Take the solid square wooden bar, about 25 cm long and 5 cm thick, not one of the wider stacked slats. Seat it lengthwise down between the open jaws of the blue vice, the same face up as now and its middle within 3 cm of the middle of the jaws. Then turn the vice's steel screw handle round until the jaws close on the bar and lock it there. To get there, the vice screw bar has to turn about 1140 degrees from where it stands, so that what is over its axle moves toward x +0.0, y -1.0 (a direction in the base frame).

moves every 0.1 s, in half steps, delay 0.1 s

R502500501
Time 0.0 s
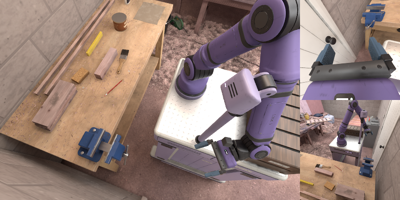C564 R549668267408534478480510598094e579566336

R520500501495504496500
R550500502487508487500
R582498507479514478500
R603492520476522470500
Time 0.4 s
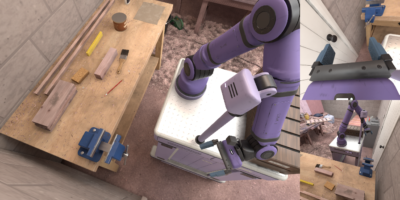C564 R556668267410538480486518597094e580566336

R616484535474526466500
R618474552473528460500
R606462569475530458500
R593452582477530458500
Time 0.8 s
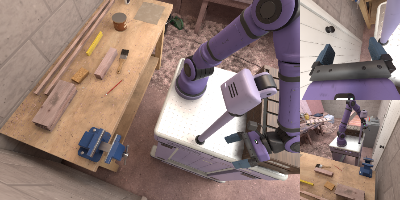C564 R583663278422561488516539591094e581561348

R572446592480530458500
R549440602481530456500
R525436611484532456500
R504434615487534456500
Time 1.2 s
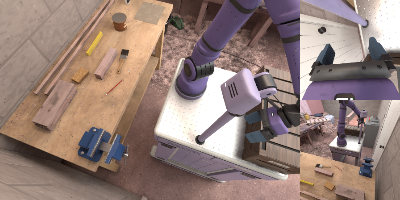C564 R595652296440579492544542579094e574557367

R479440612487534459500e421504663
R460448609485536462500
R442456602485540465500
R423464597483548468500e434554673
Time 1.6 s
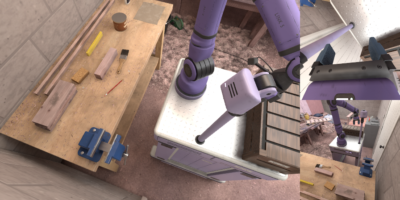C564 R589639320464593495574532559094e558557402

R404472586477560474500e450568668
R389478569474574481500e488572653
R374480557474586491500e532568632
R369482543476592504500e570548591
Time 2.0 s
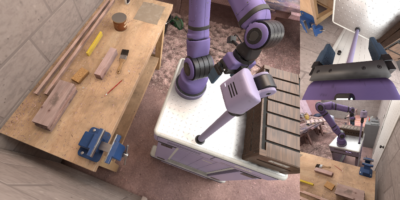C564 R567633338478597490597523511094e549571438

R367486536483598512500e596526550
R367488536489598517500e607502508
R363496541496600520500e604482471
R365508545503596518500e587464434
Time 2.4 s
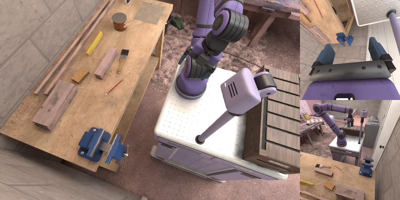C564 R538631346466594499577527442094e567577451

R366526550509594515500e567450405
R372548555511590509500e535442381
R377570562512588504500e502438362
R389586567510580500500e473444356
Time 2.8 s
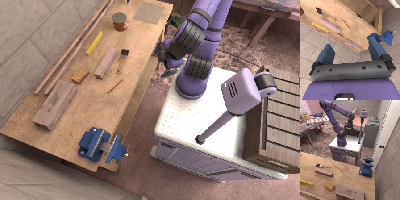C564 R510639358469591528521536409094e581567432

R398596571506572499500e450452356
R410602576503566500500
R421600580500562503500
R426594587496560507500
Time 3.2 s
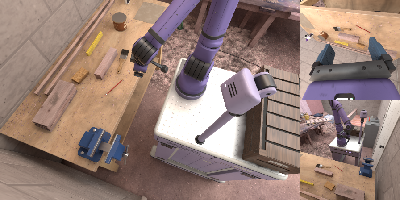C564 R489660374490590543472539412094e571557400

R430590595493560512500
R431588606490562515500
R435578615487562515500
R442564615489562514500e370536435
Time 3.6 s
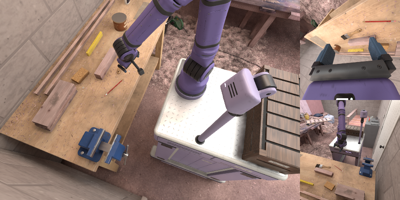C564 R474680395502592538432529432094e549557375

R451552610488558511500e375542457
R455546615485558509500e368552475
R457544625481562505500e356564496
R458542631475564503500e349578521
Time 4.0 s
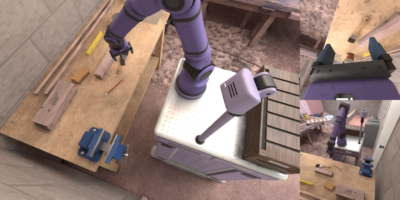C564 R463691420510596525407518468094e520566365

R461540630467564502500e348592547
R459538626459560506500e356604571
R453538617451552512500e370610595
R448540608451546519500e398604618
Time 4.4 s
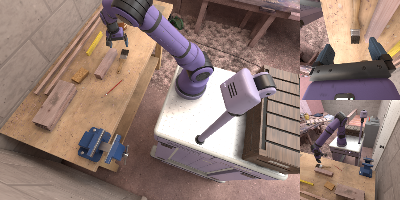C564 R453700448513599492401513509094e488585374

R448542589456538526500e439580631
R455544561466526526500e478548624
R464548535475518521500e493534597
R474548513486512514500
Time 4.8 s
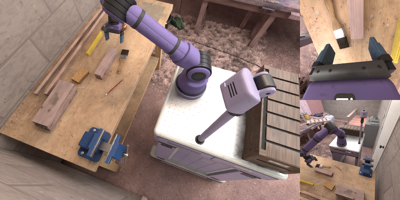C564 R443711466491592462405503531094e473603400

R485544493494506508500
R491532485497502503500
hold
R501502496
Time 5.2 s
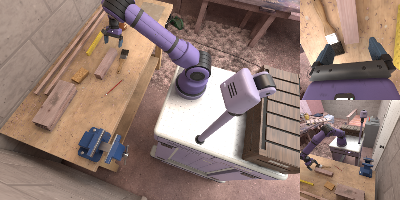C564 R439720466485589458406500535094e471608409

hold
hold
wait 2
R503494497
hold
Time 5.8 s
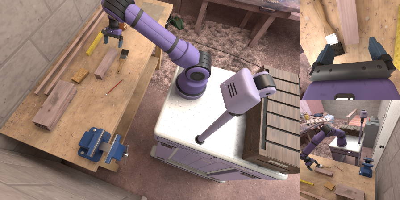C564 R439719465485589458406500535094e471608409

R503496497
hold
hold
R498514493500500500491
R494530485500500500479
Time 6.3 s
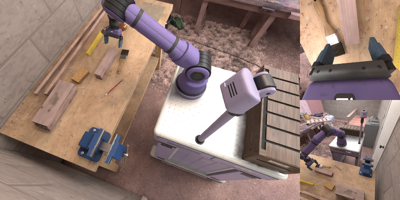C564 R439719465485589458406500535094e471608408

R492544481
R489550478500502500495
R491550480e480532496
R494540482e483528496
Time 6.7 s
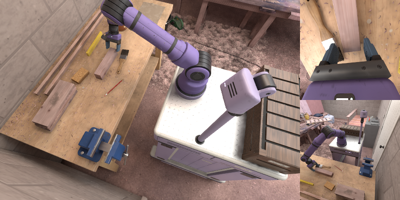C564 R437729462485589458406500535069e468613409

R494532485e487522500
R496524489e492516501
Re494510501
R501500498
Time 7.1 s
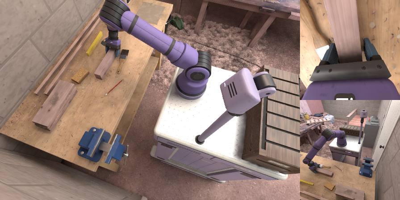C564 R436736458485589458406501535069e465618408

hold
R501498498
R501498498500500500460
R501498498500500500460
R503498500500500500460
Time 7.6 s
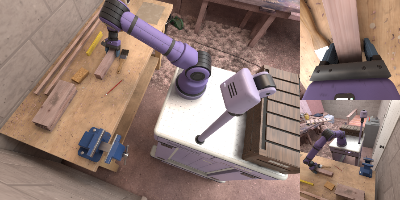C564 R436737458485589458406500535064e465618408

R503498500500500500460
R501498498500500503490
R501498498500500503490
R501498498500500500490
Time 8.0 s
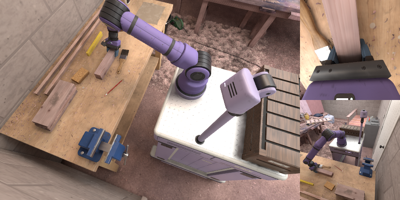C564 R436737458484589458406500535048e465618408

hold
hold
hold
hold
R501482498
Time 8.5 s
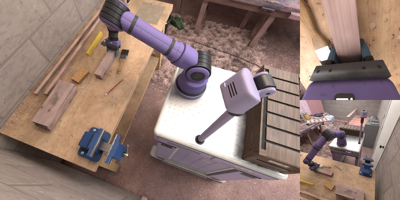C564 R436737458484589458406500535048e465618408

R502462494
R503440484
R504428473
R508422449e530440454
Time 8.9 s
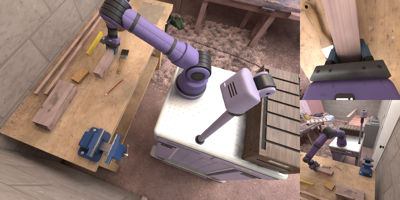C564 R436728456484590459406500535048e467613405

R512424432e534436440
R514428416e542434436
R515432409e548434436
R514434403
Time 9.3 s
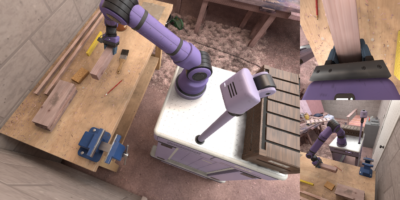C564 R438713441484590459407500536048e475598393

R515438406
R514444403
R517450397e561450444
R516464395
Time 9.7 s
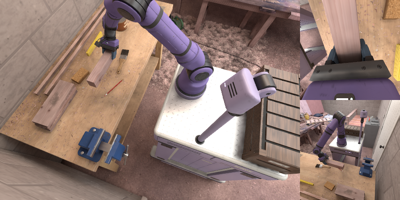C564 R441699417484590459407500536048e492581375

R516478392
R519488389
R519496389496498502500e543478460
R518498386
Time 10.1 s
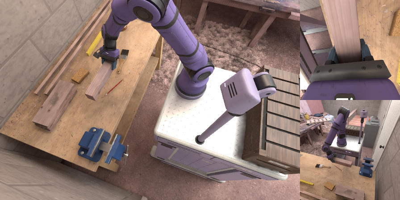C564 R444697396484590459407500536048e501575367

R517500387
R517498390497500500500
R517500387
R519498389e535492464
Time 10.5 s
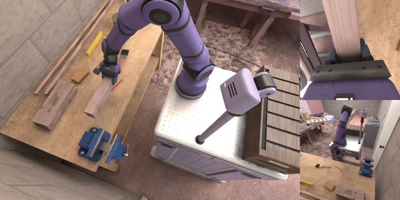C564 R447698371484590459406500535048e511571359

R519498389
R519498389
R517498390
R517498397497498500500
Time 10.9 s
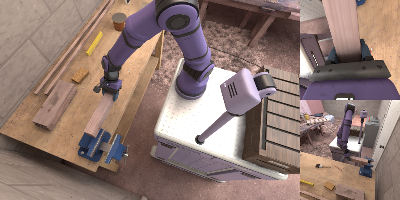C564 R451698347484590459407500536048e518570351

R515498406e521502468
R513498418
R514498426
R512496438
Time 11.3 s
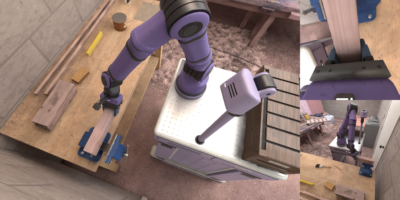C564 R453699327485590459406500535048e523570344

R510496446
R506496461
R506496471
R505496484
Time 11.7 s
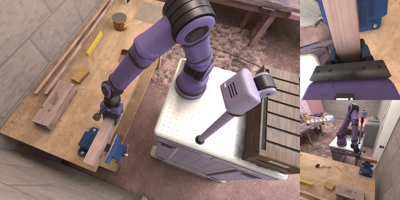C564 R455699317485590459406500535048e525571340

hold
hold
hold
R503496500496500502500
R503504500
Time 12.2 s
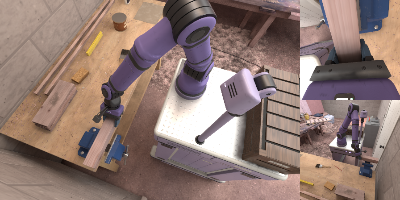C564 R455699315484590458406500535048e526571340

R501518498
R499534494
R499546494e468530466
R499548494e467532465
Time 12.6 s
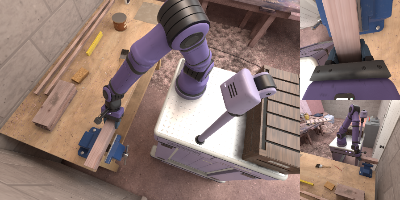C564 R455707315484589458406500535048e520575335

R499544494e467530473
R498538496
R497532497
R500526497
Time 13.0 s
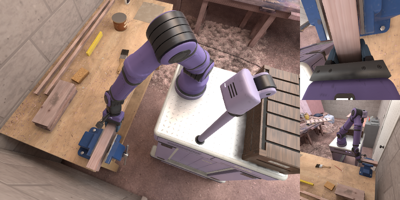C564 R454716314484589458406500535048e515580331

R500516497
R501510498
hold
hold
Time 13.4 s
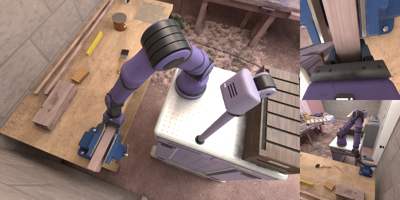C564 R454720313484589458406500535048e512583328

hold
hold
hold
R503494503
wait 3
R501498498
R501502498
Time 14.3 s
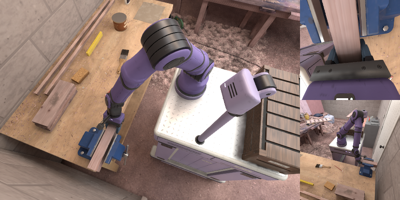C564 R454720314484589458406500535048e512583328

R501506498
R501508498
R503508500
R502496501
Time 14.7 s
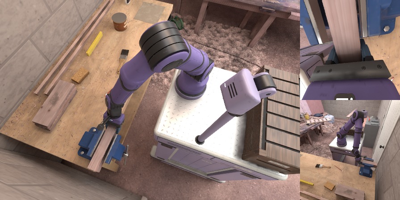C564 R454721313484589457406500535048e511585328

hold
hold
R503496500
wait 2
R503498500500500500522
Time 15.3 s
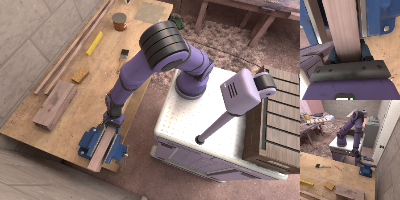C564 R453721313484589458406500535048e511584328

hold
hold
hold
hold
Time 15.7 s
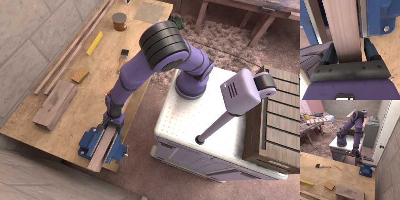C564 R454721313484589458406500535070e511584328

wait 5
R507482516510502500500
R512464536518504500500
R521446551527508499500
R525436554534508499495e582456510
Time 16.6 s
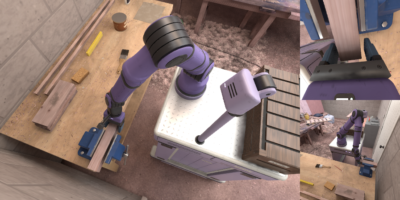C564 R455718317484592464407498536070e515581330

R527432533531502513500e596458503
R523442501524494525487e590464504
R523456472521488535500e576472508
R520468454518486541493e554476516
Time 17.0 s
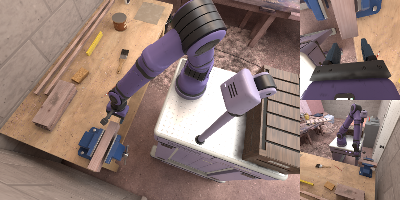C564 R459704324475596484408482535056e533572332

R517484454510490532500e510480539
R513492465502496520500
R513494472497498516500
R514494470496498515500
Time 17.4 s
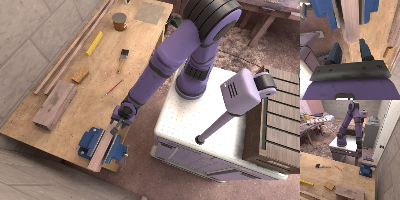C564 R462700315455589489413459527049e537567339

R513494469496498515494
R518502453485502516500
R525508438470506517500
R530510426463508516494
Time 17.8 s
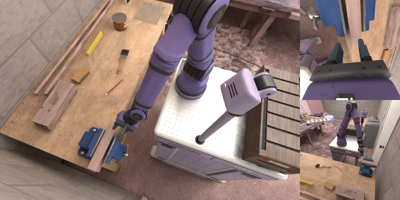C564 R465700307445582484418450529043e531567346

R534512414456508519500
R538514410452510520494
R539518408451510519500
R536524418457512521493
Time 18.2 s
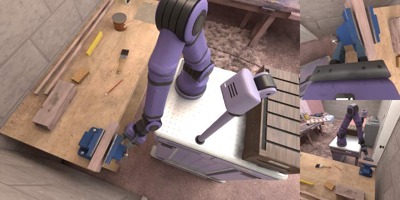C564 R472703289432565465428452550031e520573341

R529536436468520523500
R523546462483528524494
R517554485496538527500
R512558502503544528493e506596386
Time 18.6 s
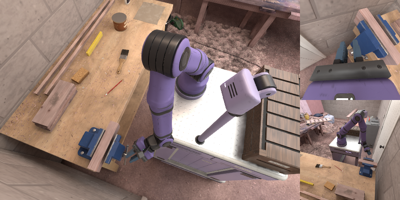C564 R479712274415541466449455573018e512593315

R508558512506546528500e510598397
R510560516506546528496
R509556518505544525500
R507552516505542525495
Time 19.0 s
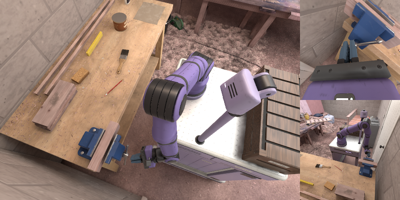C564 R480724276403525494481446582005e513610299

R506550515505538522500
R501544514503532518500
R492544516503526515500e500570469
R482540519503520513500e511556470
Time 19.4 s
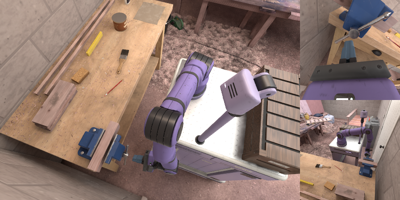C564 R481735279403508523514442580000e513629287

R479528516502516510500e516538477
R483514512501510506500e506522489
hold
hold
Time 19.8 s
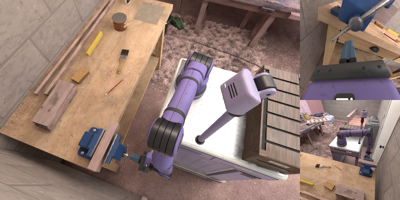C564 R476742283406500535528442577000e515639282

hold
hold
R488496508
R474494513
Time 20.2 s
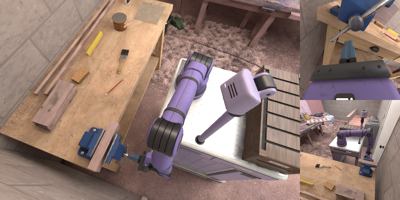C564 R475742283406500535528442577000e514638283

R470496502
R471498484
R475492464
R479478449
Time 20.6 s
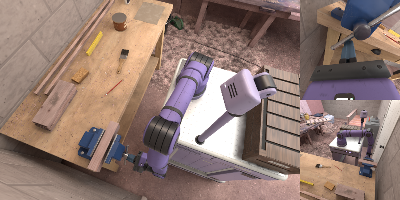C564 R469741282406500535528442577000e512638284

R478448438
R482420446
R492400478
R508400519
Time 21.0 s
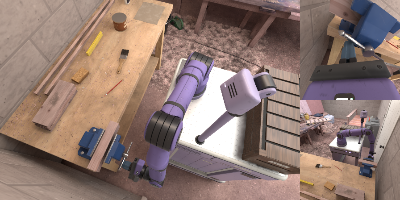C564 R465730272406501535528443577000e513632286

R522426562
R532460588
R537498597
R534540595
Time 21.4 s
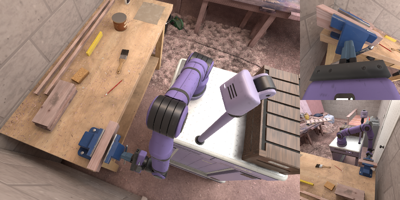C564 R469718284406501534527444578000e515616293

R518582554
R506602521503504500500
R489594473
R476566434
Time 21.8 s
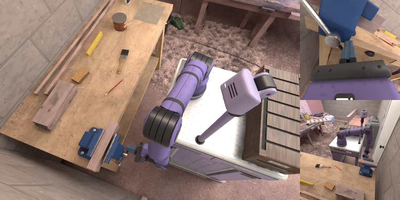C564 R472734292406500535529443577000e512628288

R467526414
R465492404
R473444426
R484410456
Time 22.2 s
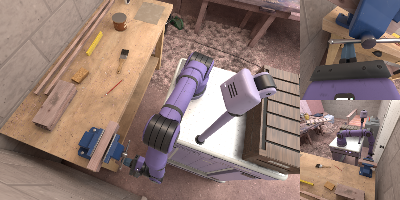C564 R465735274407500536530443577000e512634286

R498398499
R517408542
R528440577
R535476593
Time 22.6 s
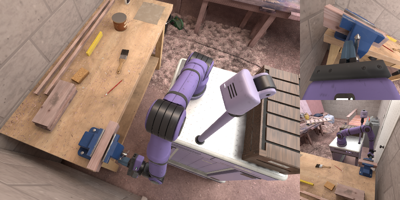C564 R465720277406501534527443578000e514620291

R537518597
R527564574
R512594536
R497602497
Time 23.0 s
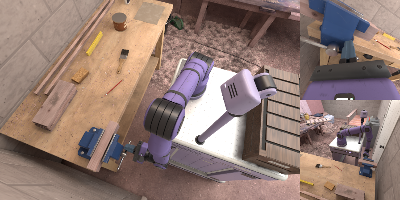C564 R471726293406500534528443577000e513620292

R481582454
R471548422
R465506407
R466468405
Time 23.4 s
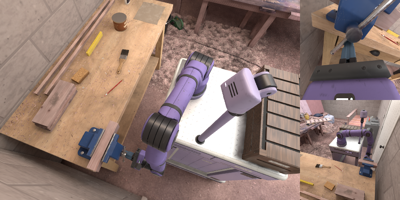C564 R466740283407500536530443577000e511637286

R477424443
R492398475
R508398519
R523420560
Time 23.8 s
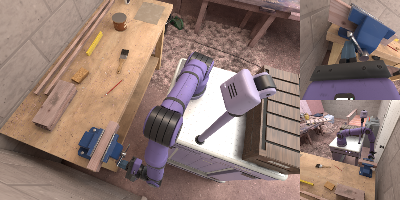C564 R463724273406500535529443577000e513627288

R530464587
R536494599
R530542587
R520580555
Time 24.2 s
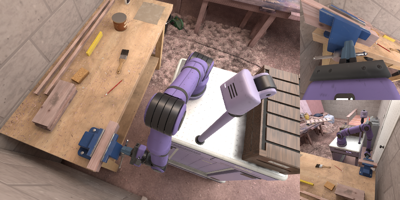C564 R469721291406500534528444578000e513618293

R506602518
R491598477
R480578445
R475554430
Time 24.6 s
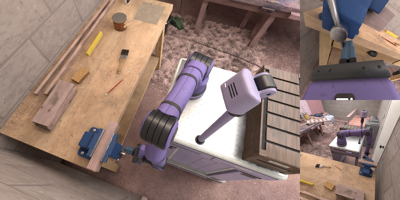C564 R468738291406499535530443577000e510633287

R475528430
R482504446
R490496471
R496496489
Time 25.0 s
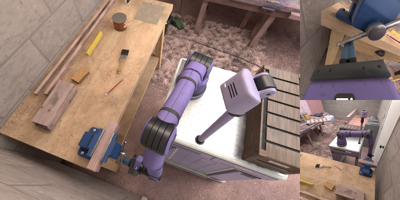C564 R463744278406500535529443577000e510642284

hold
hold
hold
R501494496
R501490493
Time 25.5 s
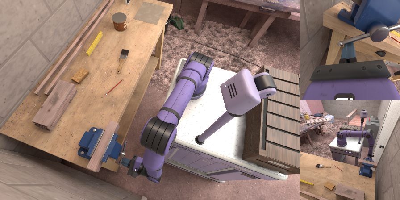C564 R463744278406500535529443577000e510642284

R499488492
R498490490
R499490489
R499490489
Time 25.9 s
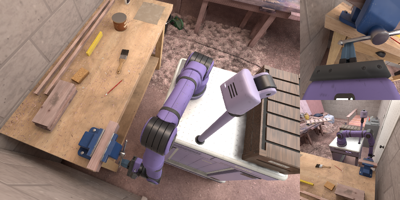C564 R462743276406500535529443577000e510641284

R498488490
R498488490
R498486490
R499486489
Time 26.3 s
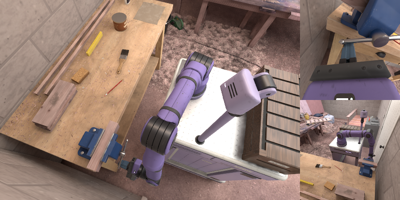C564 R462741274406501535529443577000e510640284

R497484487
R496482486
R494480485
R495478483
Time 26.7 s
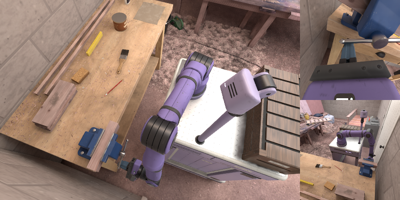C564 R461741274407501536529442577000e510640285

R494474482
R494472479
R502500501500500500500
hold
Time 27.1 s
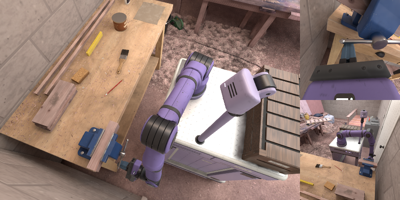C564 R461740273407502536529443577000e510639285

hold
R503494500
hold
hold
R507500504
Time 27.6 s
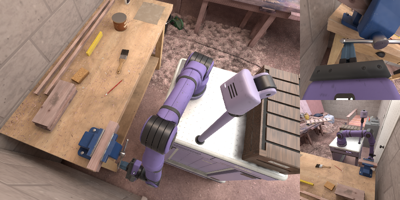C564 R461741273407502536529442576000e510639285

R516504503
R529502496
R541498487500500500540
R552492481500500500540
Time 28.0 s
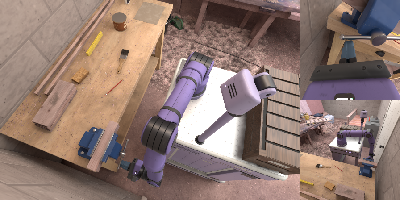C564 R466741273407502536529442576000e512640283

R554486482499500502540
R547482484499500502540
R536482488500500500540
R519486495502500501534
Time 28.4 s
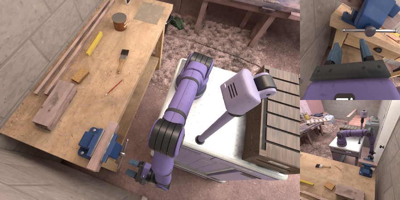C564 R475739269407502536529443577060e517638282

hold
R502498501500500500500
hold
hold
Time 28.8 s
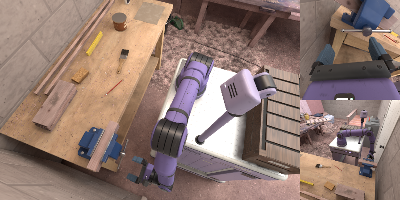C564 R477737268407501536529442577094e518637281

hold
hold
hold
hold
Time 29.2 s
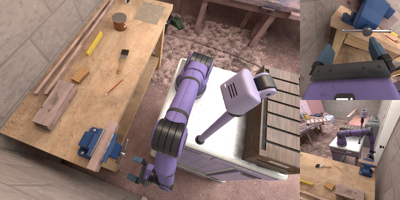C564 R477738268407501536529442577094e518637281

hold
hold
hold
hold
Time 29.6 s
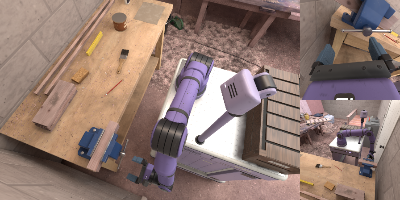C564 R477738268407501536529442577094e518637281

done
